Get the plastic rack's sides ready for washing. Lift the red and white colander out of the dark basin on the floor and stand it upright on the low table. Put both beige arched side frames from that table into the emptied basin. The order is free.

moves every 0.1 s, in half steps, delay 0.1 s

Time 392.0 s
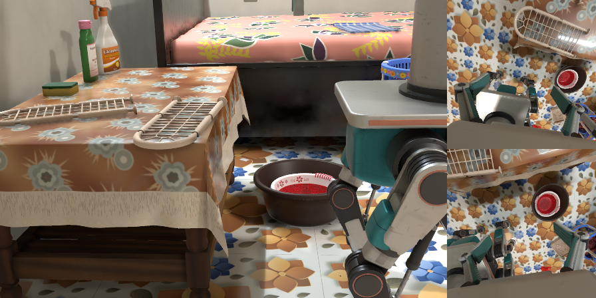C518 R546524607500600500509500600144e599434669 L513510528500600500509500600144e500455445

hold
R502506500 L502506500e494492501
R504518500500500498500e494510501 L502518500500500498500e480478500
R512540499499500492500e488526501 L504534500e466474501
R524566498499500486500e482546502 L504550500500500496500e456480504
R538592496498500480500e478566500 L504564500e453494509
R548604495498500476500e478576500 L502568500500500496500e453508511
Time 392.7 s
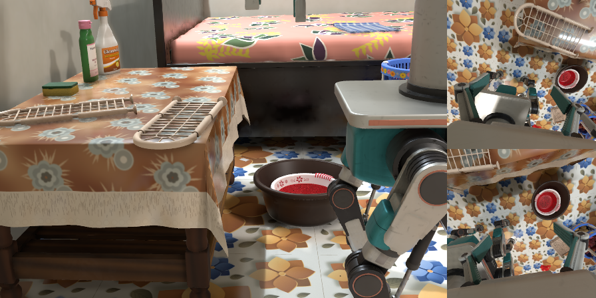C518 R548529607504600500509500600144e597438669 L514515528501600500509500600144e496452445

R552606497497500474500e476576500 L502568500e455518513
R550592497498500476500e476566502 L502558500e457526512
R552584495498500478500e476562502 L502556500500500498500e457530514
R554580495498500478500e476560502 L502554500e457532514
R560582494498500476500e476564502 L502556500e457534516
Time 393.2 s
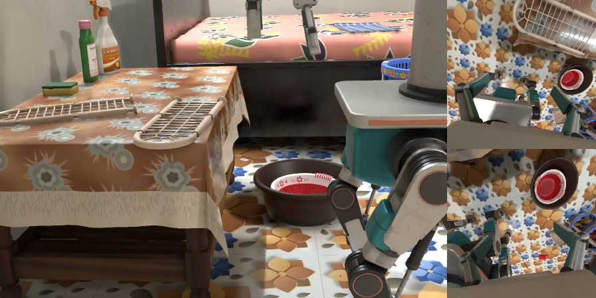C518 R558549606520598498509500600144e593453669 L514528528503600500509500600144e487455448

R560580494497500474500e474564503 L500554500e460534518
R562576494497500474500e476562502 L500552500e462532518
R562570494498500476500e478560502 L500550500e464528520
R562564494498500478500e480558502 L498548500e464526520
R566564493498500476500e480558502 L498550500e464524522
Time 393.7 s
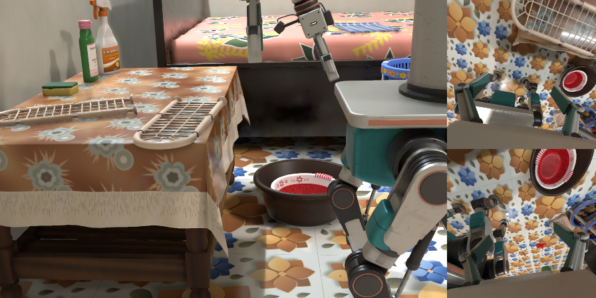C518 R570565605537593496509500600144e588466669 L515540528503600500509500600144e479462451

R566560493498500476500e480558502 L496548500500500502500e466522523
R566556493498500476500e480558502 L496548500e468514525
R558546494498500480500e478548504 L494540501500500504500e470504525
R546534495498500484500e478536504 L494530501500500504500e476492524
R526522497e484520504 L492514501500500504500e488472521
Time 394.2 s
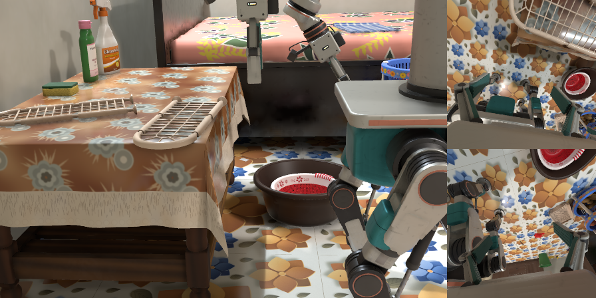C518 R584577604552585495509500600144e584477670 L514550528502600500509500600144e472466456

R512510501 Le497468514
hold
hold
L502504500500500500500
hold
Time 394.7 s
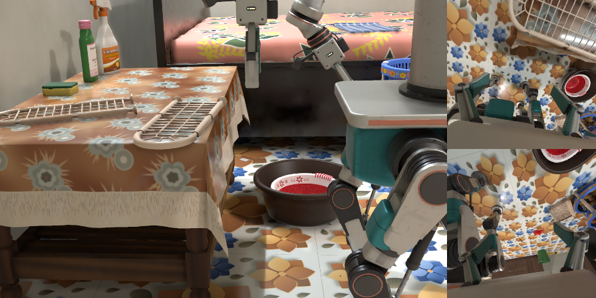C518 R587580603555583495509500600144e582479670 L513551528500600500509500600144e471462459

hold
R484522518504510504460 L500502500
R466544538511522509460
R446570560516532515460
R435582573516538517460
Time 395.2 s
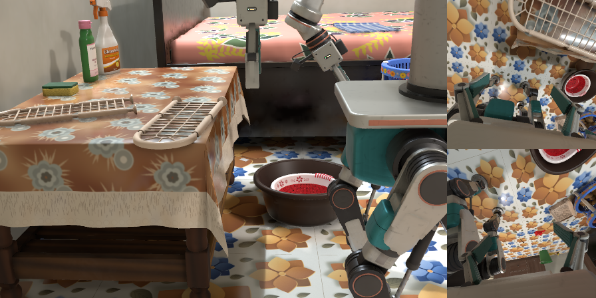C518 R585583605553584494514498599139e582479670 L513551528500600500509500600144e471462459

R429590577518540518460
R426592582518542520460
R426592580520544522460
R426592582522546522466
R426592580522546524500
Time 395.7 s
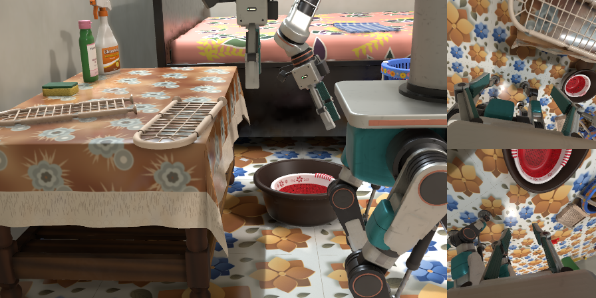C518 R571600621541591492541490590051e582479670 L513551528500600500509500600144e471462459

R428592582522546524500
R428592582522546524500
R428592582522548522500
R427594580522548522500
R427594580522546522500
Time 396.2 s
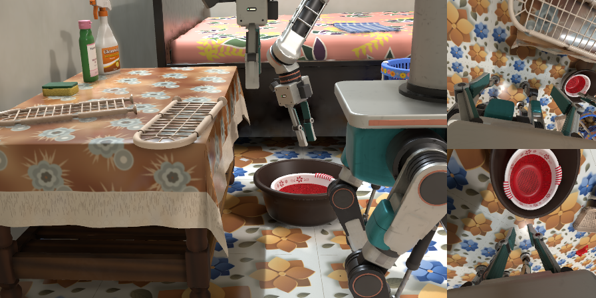C518 R556619637524597495570486570032e586490667 L513551528500600500509500600144e471462459

R429594579522546524500
R429594579522546524500
R435592573522546522500
R442586564520542520500
R457570549516532517500
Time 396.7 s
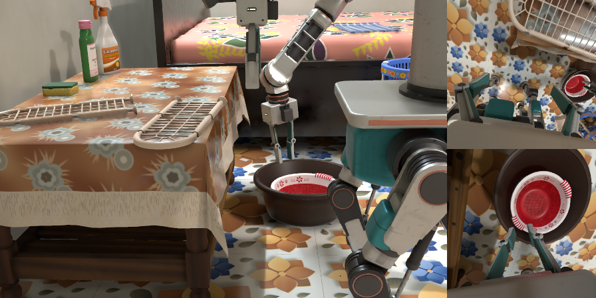C518 R542638653509599504591490541032e589508659 L513551528500600500509500600144e471462459

R471550531511522513500
R485528516
R495514507504506504500
hold
hold
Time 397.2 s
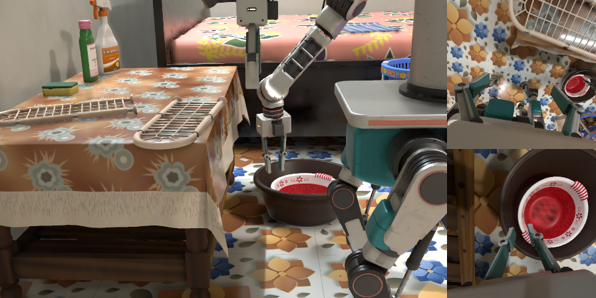C518 R536648660503599510597495525032e588519653 L513551528500600500509500600144e471462459

hold
R500526500
R502552502
R502578502
R502586502
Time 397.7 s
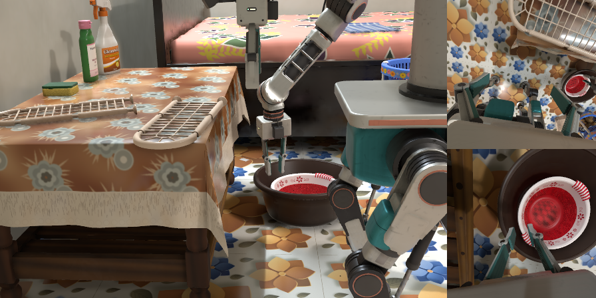C518 R536652660503599511597495525032e588521651 L513551528500600500509500600144e471462459

R504580500
R504568500
R504556500
R502546500
R502530500
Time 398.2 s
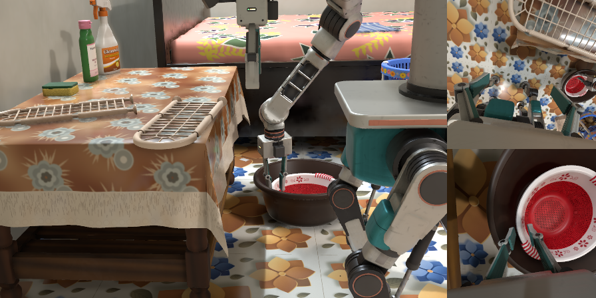C518 R537667661503599510597495525032e582533641 L513551528500600500509500600144e471462459

R500516502502500500500
hold
hold
hold
R502500500500500500468
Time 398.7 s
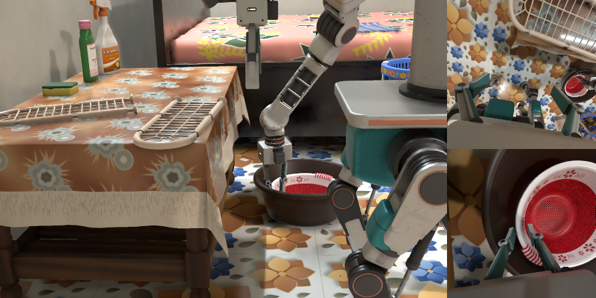C518 R537671661503599511597495525032e579536638 L513551528500600500509500600144e471462459

hold
hold
hold
hold
hold
R498498498500500500500
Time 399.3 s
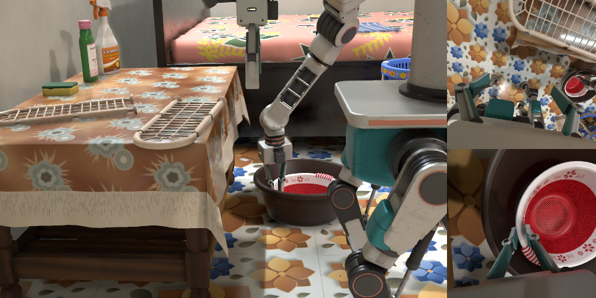C518 R537671661503599511597494525019e579536638 L513551528500600500509500600144e471462459

R498486500503500492500
R496470502506500479500
R494454505509500467500
R495440507510500459500
R491422509510500461500
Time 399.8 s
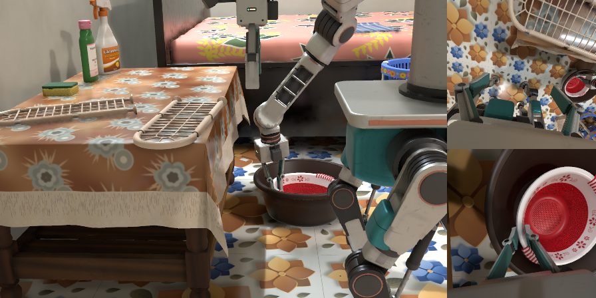C518 R537667661512598514596484525016e577535639 L513551528500600500509500600144e471462459

R489406513509500465500e473474531
R486384518506500475500e495454551
R482374520e510438563
R482376522501500494500
R486390518
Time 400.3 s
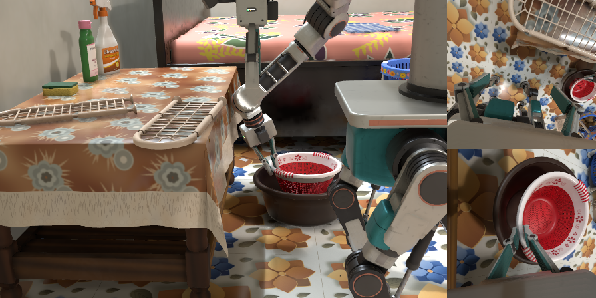C518 R534648663532593519590464523014e573529646 L513551528500600500509500600144e471462459

R491426511
R497460506
R498486502
hold
hold
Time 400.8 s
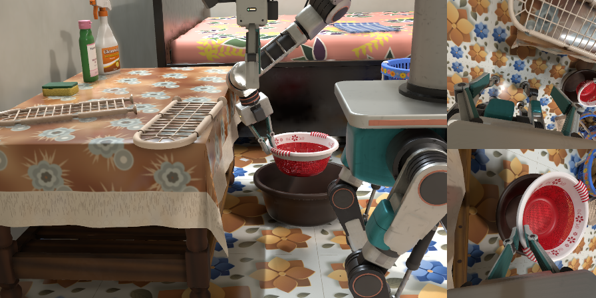C518 R532633666533592519590463523014e576520653 L513551528500600500509500600144e471462459

R508464499500492500500
R516428496500486498500
R514386499500478498500
R506366495500474498500
R490356499500472498500
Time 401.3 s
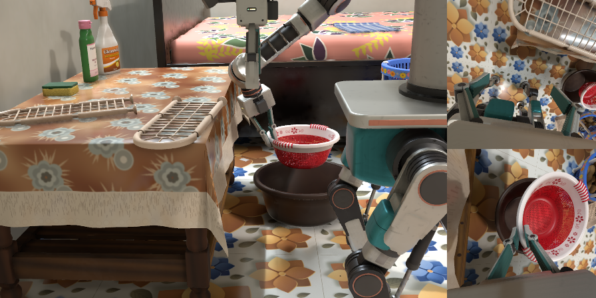C518 R533624665532592522588463529014e579513658 L513551528500600500509500600144e471462459

R476354498500472498500
R464354500498472496500
R454356501498472496500
R448358501500472498500
R440360502500474498500
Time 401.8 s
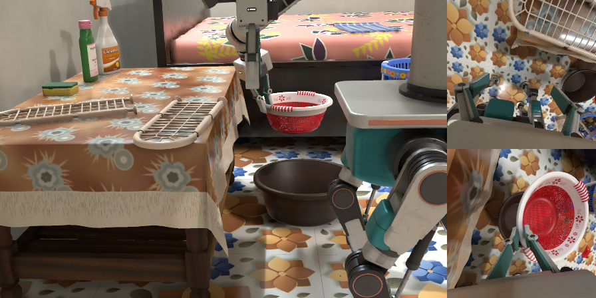C518 R529595665527592527581463546014e578489669 L513551528500600500509500600144e471462459

R434364503500472498500
R428366503500472498500
R422370506500472498500
R416376504500470500500
R406384505500468500500
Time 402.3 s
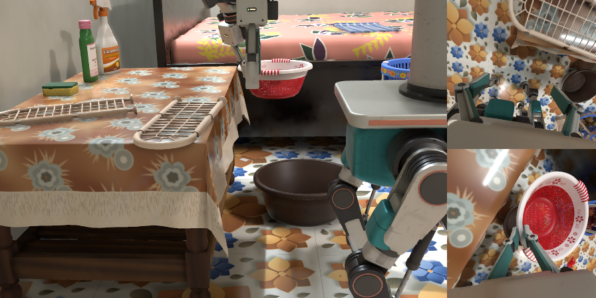C518 R515568665522592531570463561014e575476671 L513551528500600500509500600144e471462459

R396394504500466500500
R384412505500464500500
R370430507500464500500
R360458508500462500500
R352484509502462500500e389570459
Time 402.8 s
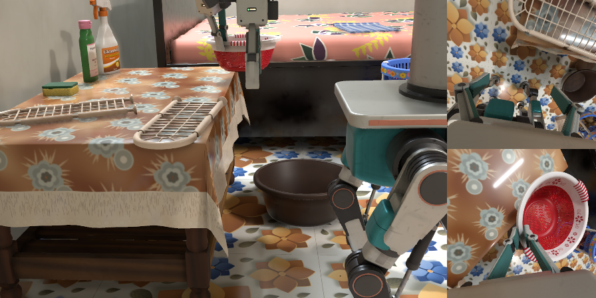C518 R494547666514593534554464576014e565488669 L513551528500600500509500600144e471462459

R354512508502462500500e393562452
R358534508502462502500e400564446
R378550506502466502500e420566444
R404558505502472502500
R440558504502480502500
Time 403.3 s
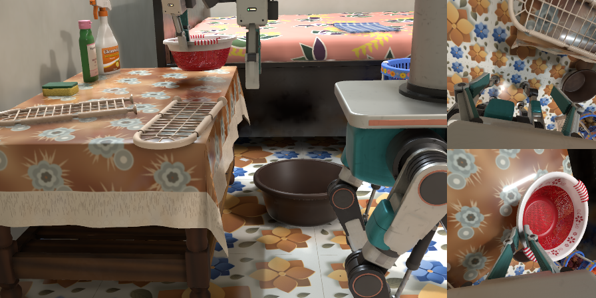C518 R465549668505593536532464588014e543502659 L513551528500600500509500600144e471462459

R470552503
R490538503
hold
R500508502
hold
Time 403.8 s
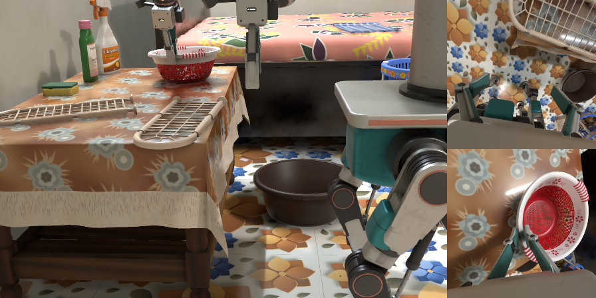C518 R457557669501593538524463590014e539508654 L513551528500600500509500600144e471462459

hold
R500504500498500500520
hold
hold
hold
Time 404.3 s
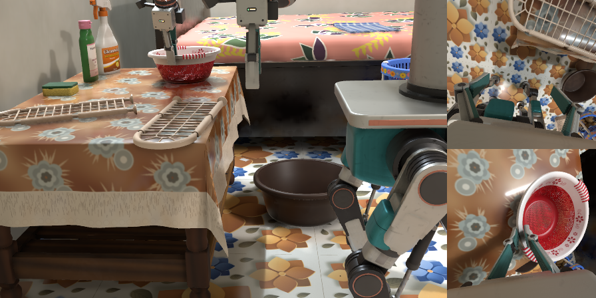C518 R457558669501593538524463590018e539509654 L513551528500600500509500600144e471462459

R500498500500500500500
hold
R499482494500502500500
R498450482498504502500
R486428455496514504500
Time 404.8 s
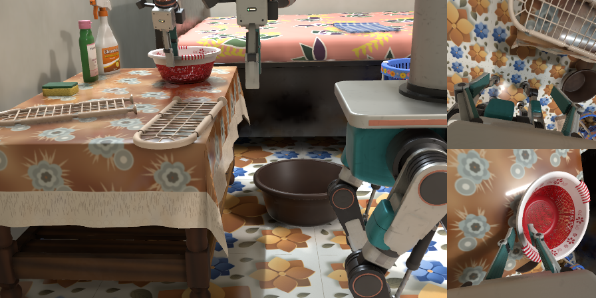C518 R457558669501593537525463590034e539509654 L513551528500600500509500600144e471462459

R466424423493528509500e443458494
R447446395489542509540e420454480
R432470380487550511540e406460465
R425492373487554511540e405462455
R423508373487554513540
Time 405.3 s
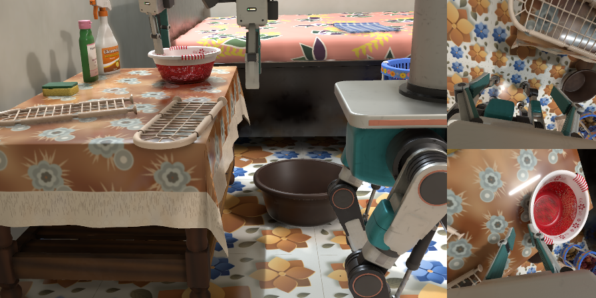C518 R450546653503595532544470585040e528501652 L513551528500600500509500600144e471462459

R421518373487552513540
R421522373487550513540
R421528371487548513535
R421530373487550513500
R421536375487550515500
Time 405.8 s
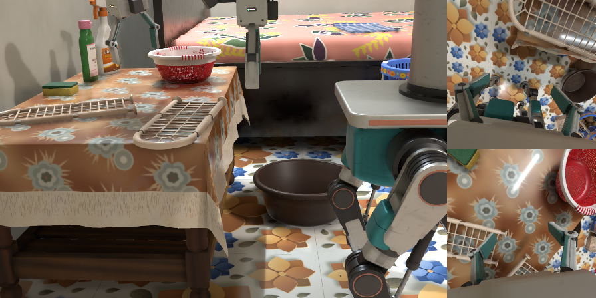C518 R434549628505597522574481565128e510498638 L513551528500600500509500600144e471462459

R421542377487552515500
R426556385487550515500e450522402
R434568400487548515500e463530407
R450570425489540513500
R471562455493528509500
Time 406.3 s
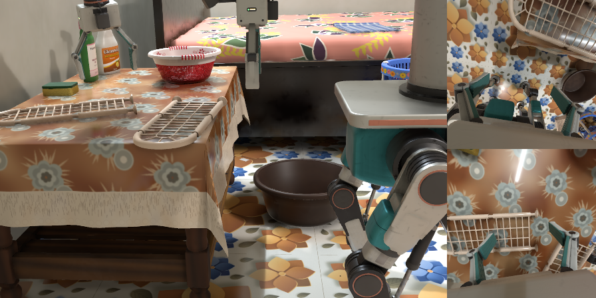C518 R419558603503599513593493536128e498501618 L513551528500600500509500600144e471462459

R486542479497516506500
R495524494
R498512500
hold
hold
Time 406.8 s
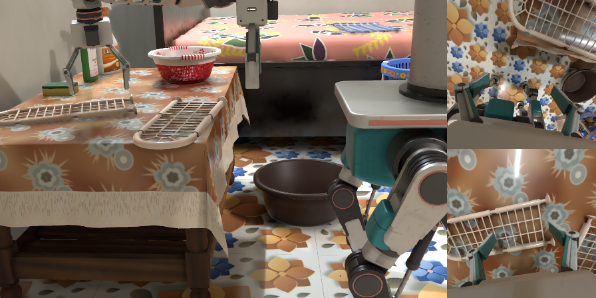C518 R415567597500600509597497523128e496504612 L513551528500600500509500600144e471462459

hold
hold
R504520498
R506538497
R508550497
R504548498
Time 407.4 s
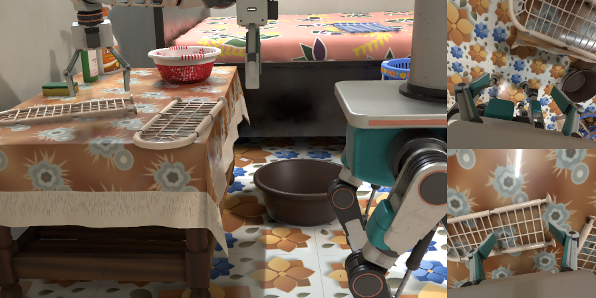C518 R415569597500600509597498523128e497505612 L513551528500600500509500600144e471462459

R502542500
R502536500
R502526502
hold
R500504500
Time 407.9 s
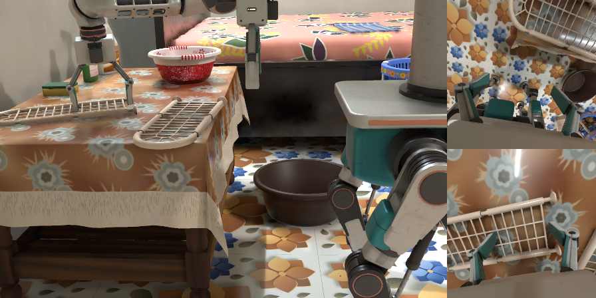C518 R416578597500600509597498523128e498508610 L513551528500600500509500600144e471462459

hold
R500500500500500500460
R500500500500500500460
R500500500500500500460
R500500500500500500460
R500500500500500500490
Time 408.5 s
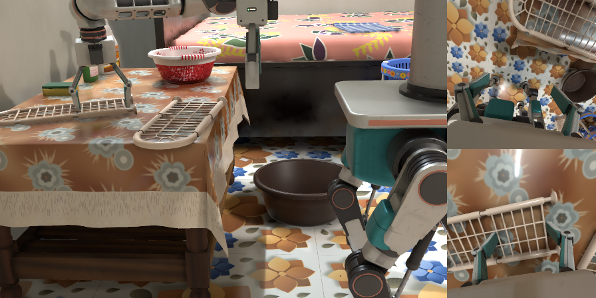C518 R416578597500600509597498523112e498508610 L513551528500600500509500600144e471462459

R500500500500500500490
R500494500500500500490
R504468502
R511436505
R529420513
R546426520
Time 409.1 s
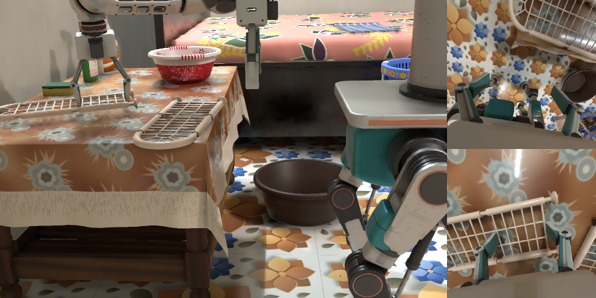C518 R417572598500600509597498523112e498508612 L513551528500600500509500600144e471462459

R544452518
hold
hold
hold
R500500500
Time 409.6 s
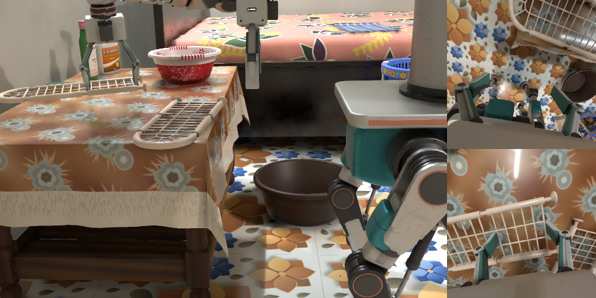C518 R423564600500600509597498523112e503508620 L513551528500600500509500600144e471462459

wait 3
R519498510501484508500
R540496522503468514500
R564496536506452521500
R575494543506444523500
R581494544508438523500
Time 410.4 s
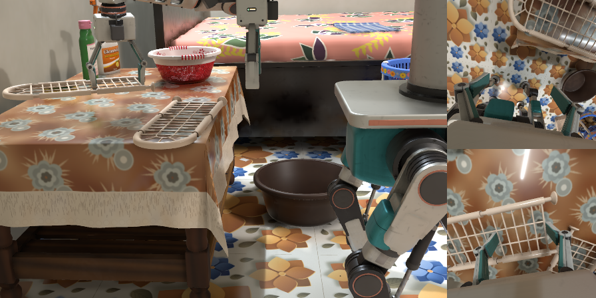C518 R428564603492599511593504536112e510511628 L513551528500600500509500600144e471462459

R583494544508436523500
R583492544509436525500
R583494542509436525500
R585492542509436525500
R584492540509436525500
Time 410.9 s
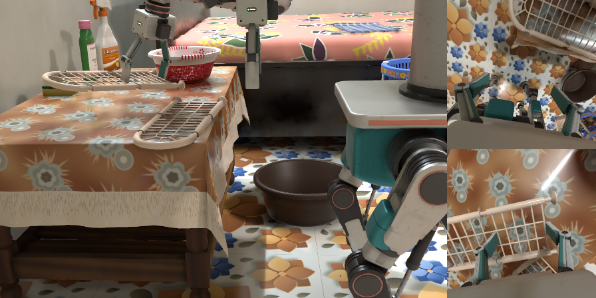C518 R444563612470595508566515573112e536514649 L513551528500600500509500600144e471462459

R584492540509436525500
R584492540509436525500
R582492538511434527500
R582492536511434527500
R582492532509436527500
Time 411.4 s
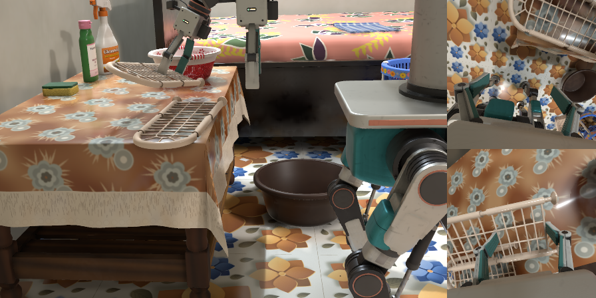C518 R462561620452588496525518595112e565498665 L513551528500600500509500600144e471462459

R579492528509438525500
R581492526507438525500e513288509
R585494526506436523500e503326494
R591494527507436525500
R597494529507436525500
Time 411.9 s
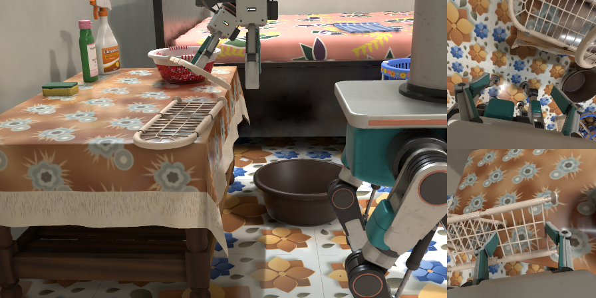C518 R478560626442579478478511597112e575457672 L513551528500600500509500600144e471462459

R599498524507436525500
R602498520507436525500
R604506516509436525500
R604512512509436525500
R601520508509434525500
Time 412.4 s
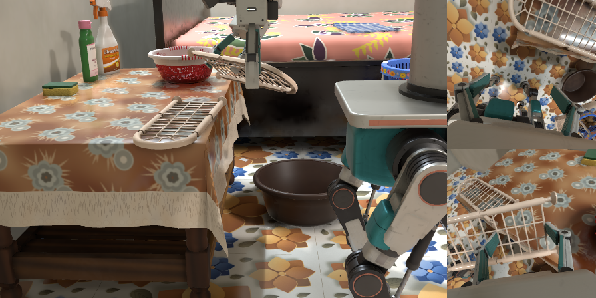C518 R498560632444570456436497577112e577442669 L513551528500600500509500600144e471462459

R599528506507434525500
R597540504507434525500
R593546503507436525500
R570538501506452518500
R540522500
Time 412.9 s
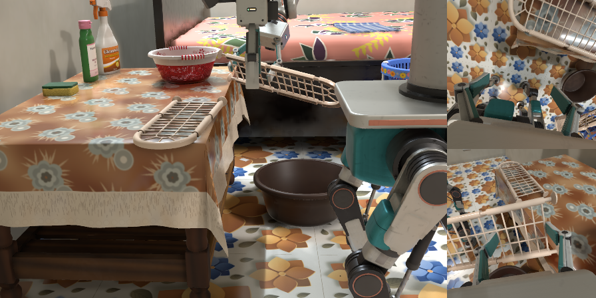C518 R518566633456564437411479540112e578446670 L513551528500600500509500600144e471462459

R516508500
hold
R500500500500500500500
hold
hold
R524520502503480508500
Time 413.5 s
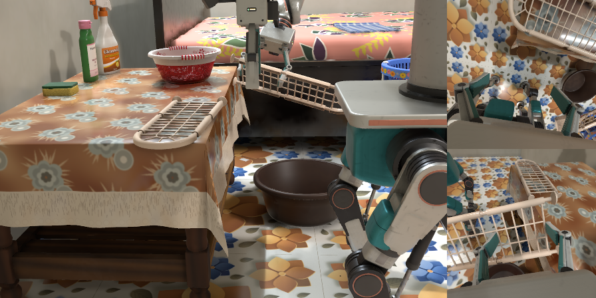C518 R523569633461563433408474529112e578449670 L513551528500600500509500600144e471462459

R551542505506460516500
R571564507508442523500
R577572508509436525500
R575574509509436525500
R573576509509436525500
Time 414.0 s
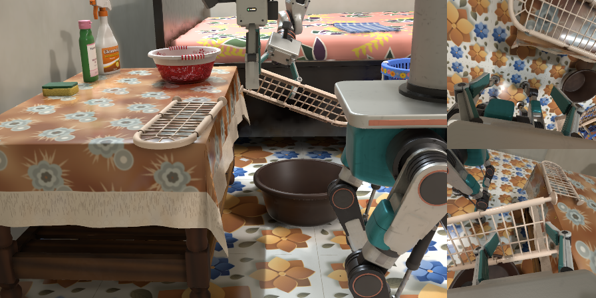C518 R534578634475562426408461499112e578457671 L513551528500600500509500600144e471462459

R571580511509436525500
R569582511511436525500
R570584513511436525500
R568584513511436525500
R566586514511434525500
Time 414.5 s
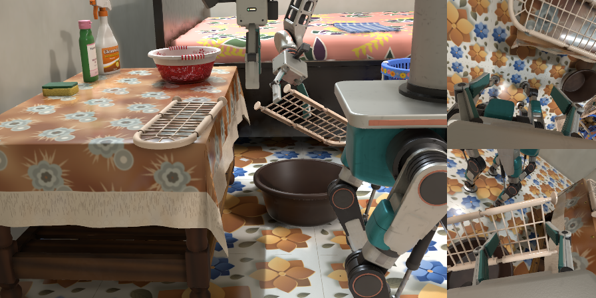C518 R548595637498564423427447458112e579474671 L513551528500600500509500600144e471462459

R564586514511434525500
R562588514511434525500
R562590516511436525500
R562592516511436525500
R560592516511436525500
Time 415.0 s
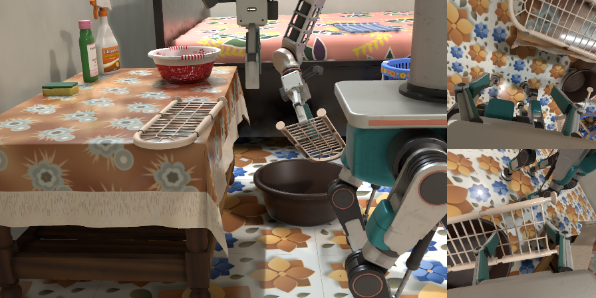C518 R561613640519571432464440428112e579488669 L513551528500600500509500600144e471462459

R558594516511436527500
R558596516511436527500
R558598516511436527500
R558600516511434525500e496554476
R554604517511434525500e497558472
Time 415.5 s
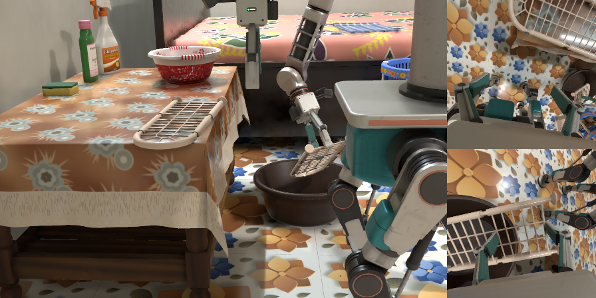C518 R573632643532580449511443419112e579500665 L513551528500600500509500600144e471462459

R550608517511436525500e497562468
R544606516508442523500
R533598513508452521500
R521580508506468516500
R511564505505482508500
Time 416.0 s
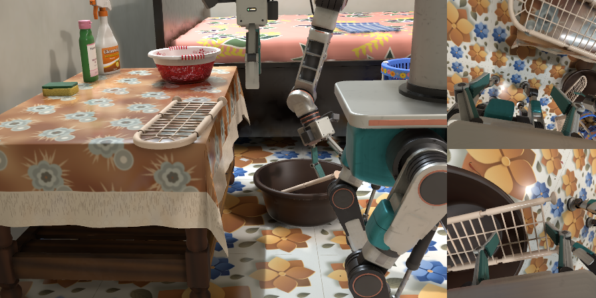C518 R582653646536587467552452429112e579514658 L513551528500600500509500600144e471462459

R504540502
hold
hold
R500500500500500500500
hold
hold
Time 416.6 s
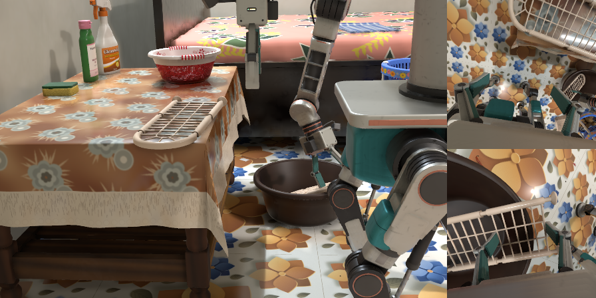C518 R583660646535589471557455431112e578520653 L513551528500600500509500600144e471462459

hold
R500500500500500500516
hold
hold
hold
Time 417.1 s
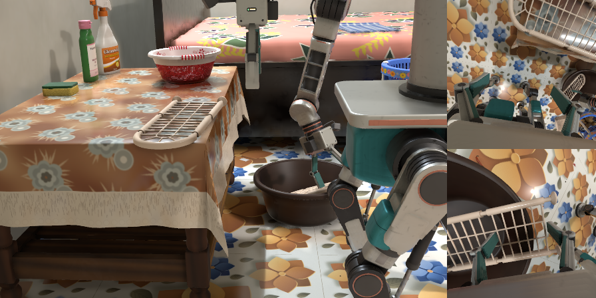C518 R583660646535589471557455431127e578520653 L513551528500600500509500600144e471462459

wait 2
R490484501
R476456502502504502500
R453426497504510504500
R434406480508516503500
R418396462511520505500
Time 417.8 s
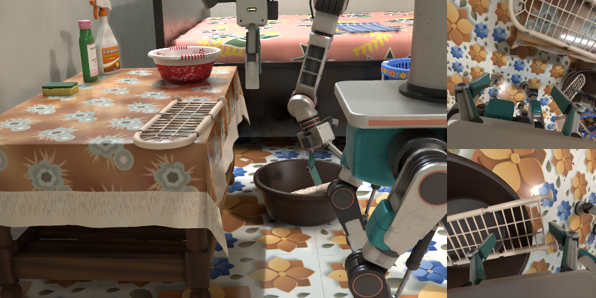C518 R580655647534589471556456430128e578515657 L513551528500600500509500600144e471462459

R410394449511522505500
R408394445511524505500
R406396443511524505500
R406398441511526505500
R406398441511524505500
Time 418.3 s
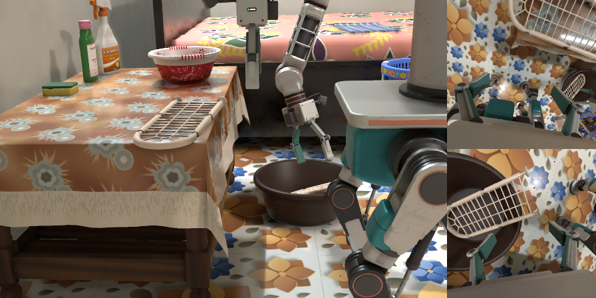C518 R561631636526593475545465418128e576493668 L513551528500600500509500600144e471462459

R406400441511524505500
R406400441511524505500
R406400441511524505500
R406400441511524505500
R406400441511524505500
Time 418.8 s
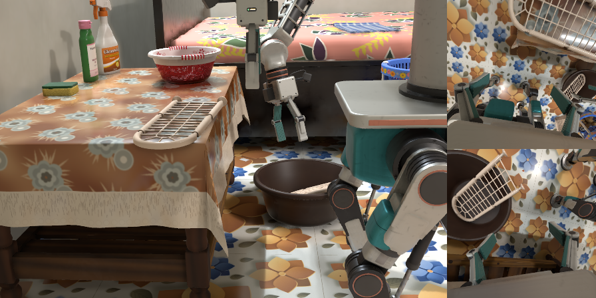C518 R543613626519596479533473409128e575485670 L513551528500600500509500600144e471462459

R406400441513524505500
R406402441513524505500
R406402439513524505500
R404402441511524505500
R404402439511524505500e447534489
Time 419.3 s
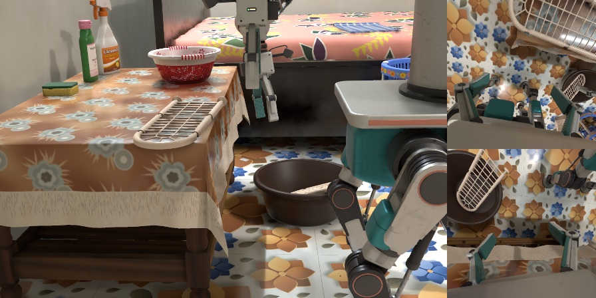C518 R524593614512598484517482403128e571484670 L513551528500600500509500600144e471462459

R404404439511524505500
R404406439513522505500
R401408437513522505500
R399410436513522505500
R395420432513524505500
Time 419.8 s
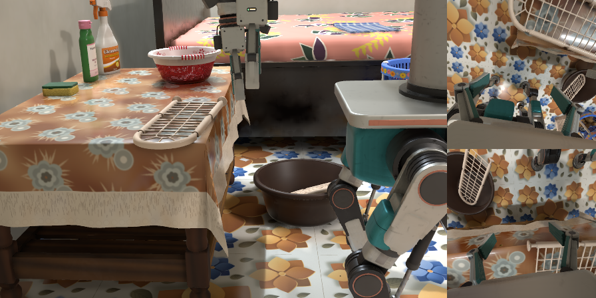C518 R504573601506599491502491400128e558493666 L513551528500600500509500600144e471462459

R388434429513524505500
R388464429513522505500
R395500432511522505500e379516432
R416526448509518505500e406502445
R445536467507514505500e440496464
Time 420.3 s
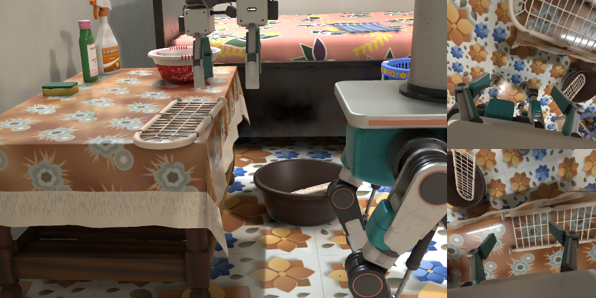C518 R482562587503600499485499401128e533501654 L513551528500600500509500600144e471462459

R472532485e472498481
R489522493
R496510498
R498504500500500502500
hold
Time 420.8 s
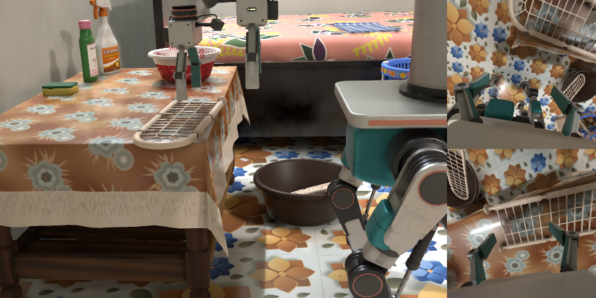C518 R475567583501600502479502402128e525501649 L513551528500600500509500600144e471462459

hold
hold
R502518500
R504538502
R504550502
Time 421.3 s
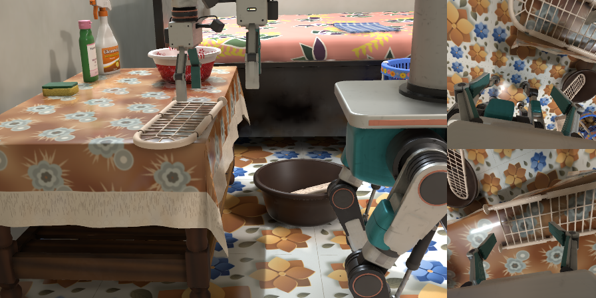C518 R475569583500600502479502402128e525501650 L513551528500600500509500600144e471462459

R504548502
R502540500
R502534500
R500524500
hold
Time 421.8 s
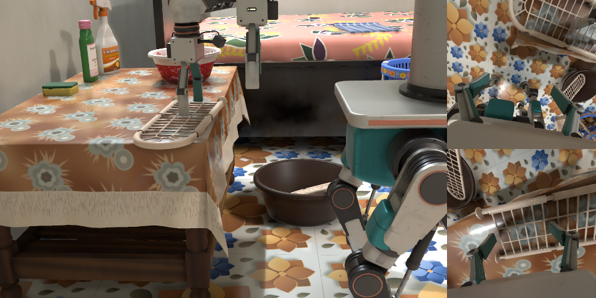C518 R476578583500600502479502402128e527505648 L513551528500600500509500600144e471462459

hold
hold
R500500500500500500460
R500500500500500500460
R500500500500500500460
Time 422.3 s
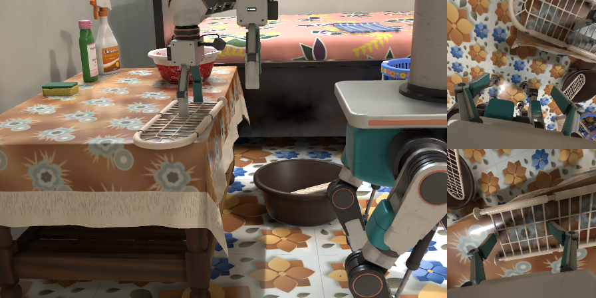C518 R476579583500600502479502402121e527506648 L513551528500600500509500600144e471462459

R500500500500500500460
R500494500500500500490
R502468504500500500490
R507436509500500500490
R520420524
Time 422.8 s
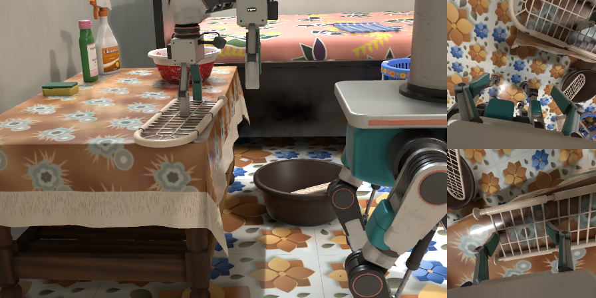C518 R476576583500600502479502402111e527505649 L513551528500600500509500600144e471462459

R534426535
R533452533
hold
hold
hold
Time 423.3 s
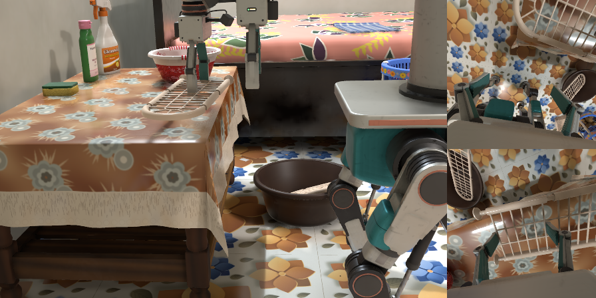C518 R481565589500600502479502402111e531498655 L513551528500600500509500600144e471462459

hold
hold
R526502522
R554504543
R585508566500502500500
R602510578
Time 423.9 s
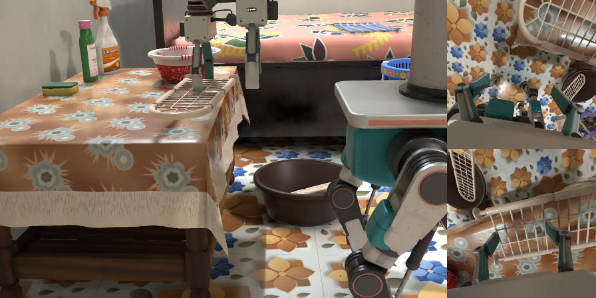C518 R486565593500600502479502402111e535497657 L513551528500600500509500600144e471462459

R611512583500504498500
R615514585
R615516583500506496500
R617518581500508496500
R619522581502512496500
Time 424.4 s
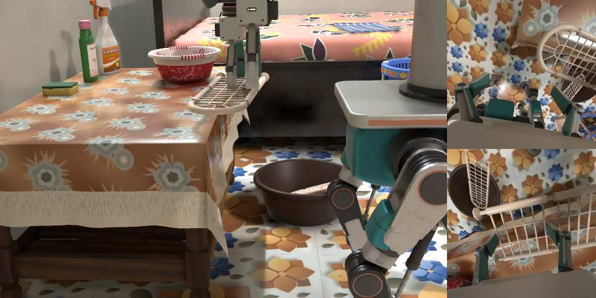C518 R508568609501600502477502403111e559485669 L513551528500600500509500600144e471462459

R620524577502516496500
R622528572501522494500
R621534568501528492500
R623540562501536490500
R624548556503544490500e546438493
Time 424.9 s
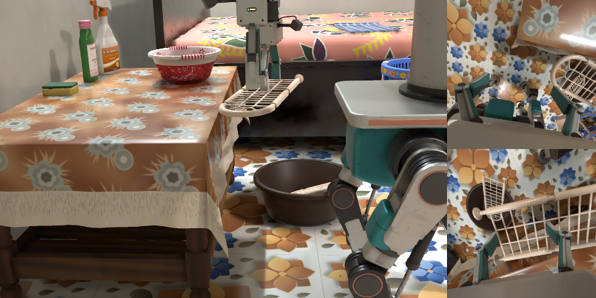C518 R532574624505600503463504407111e579464672 L513551528500600500509500600144e471462459

R621554546503552488500
R618560539505558485500
R609564529504562483500
R603566524504564483500
R590566517502566484500
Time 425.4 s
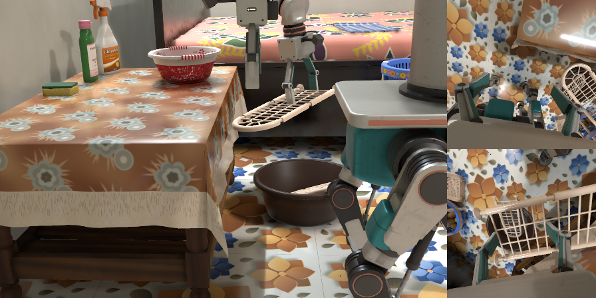C518 R556586633515599501432511428111e585456671 L513551528500600500509500600144e471462459

R582566514502566484500
R571564511504566483500
R565564508504564483500
R557566506504564483500
R551566507504564483500
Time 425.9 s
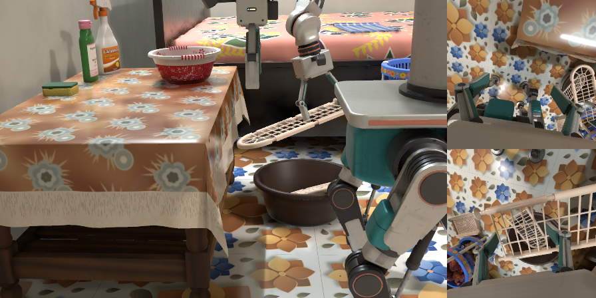C518 R572599636525597494408522466111e583462671 L513551528500600500509500600144e471462459

R543566510505564485500
R537566510505564485500
R529568511505566485500
R521572514505566485500
R516574515505566485500
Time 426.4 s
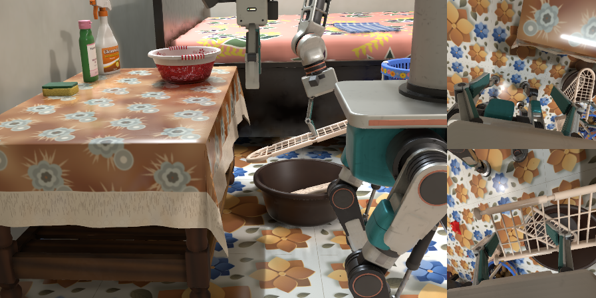C518 R580613637531594484406533511111e580472671 L513551528500600500509500600144e471462459

R510578517505564485500
R504586518505564485500
R498598518505564485500e472588481
R494614519503562486500
R488624519503554488500
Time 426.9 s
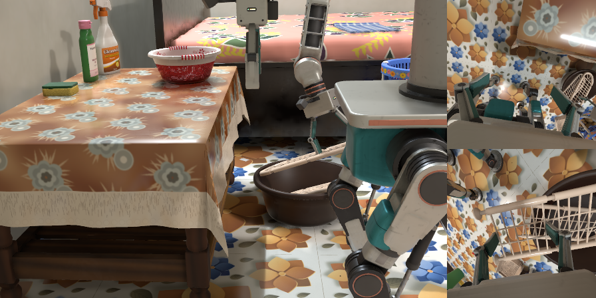C518 R582631641531590471426542552111e576487669 L513551528500600500509500600144e471462459

R487622515503542492500
R491610511506528495500
R497588506506516497500
R498564504
R500540502502502500500
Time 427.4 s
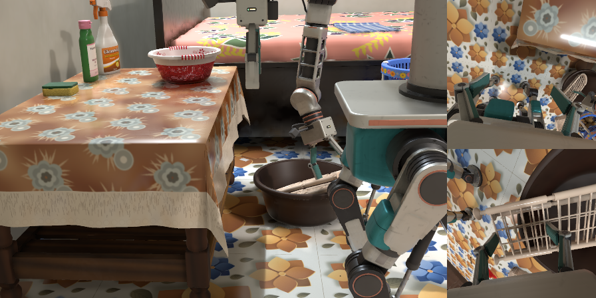C518 R580653643529589465443545569111e572510660 L513551528500600500509500600144e471462459

hold
hold
hold
hold
R500500500500500500516
hold
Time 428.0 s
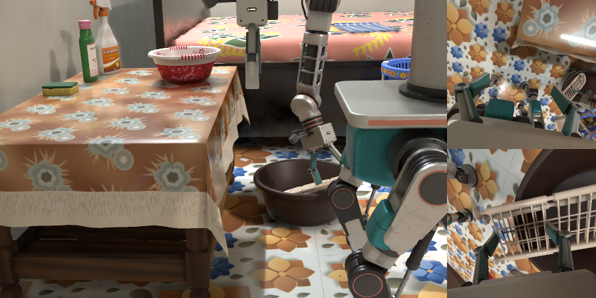C518 R580657643529589466443545569111e572515657 L513551528500600500509500600144e471462459

hold
hold
R494484505
R487456515
R480420522
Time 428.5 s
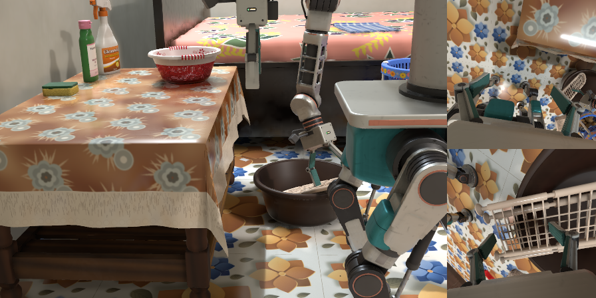C518 R580656643529589465443545569128e572515657 L513551528500600500509500600144e471462459

R482390524
R487372515
R495364509
R496372502
R500390500
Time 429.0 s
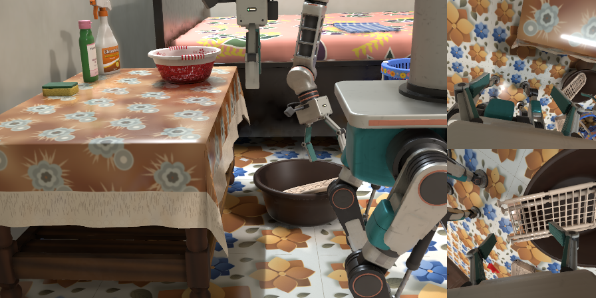C518 R577630647528590466443544569128e575489669 L513551528500600500509500600144e471462459

R502422498
R500456498
hold
R500496500
hold
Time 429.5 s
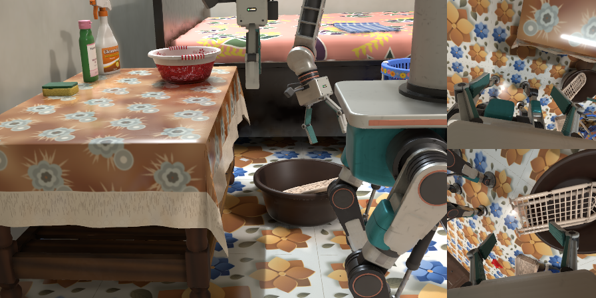C518 R577620647528590466443545569128e577480671 L513551528500600500509500600144e471462459

hold
R500500500
hold
hold
hold
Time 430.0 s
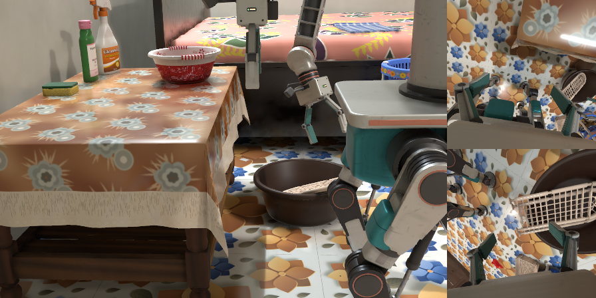C518 R577620647529589465443545569128e577480671 L513551528500600500509500600144e471462459

hold
hold
hold
hold
hold
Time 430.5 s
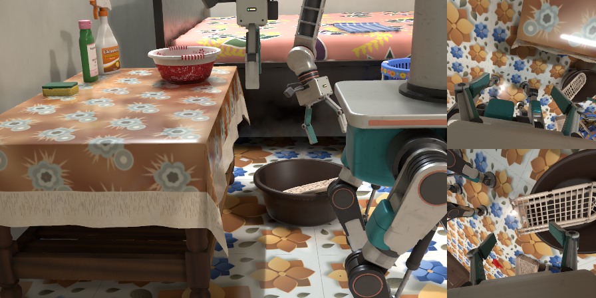C518 R577620647529589465443545569128e577480671 L513551528500600500509500600144e471462459

done
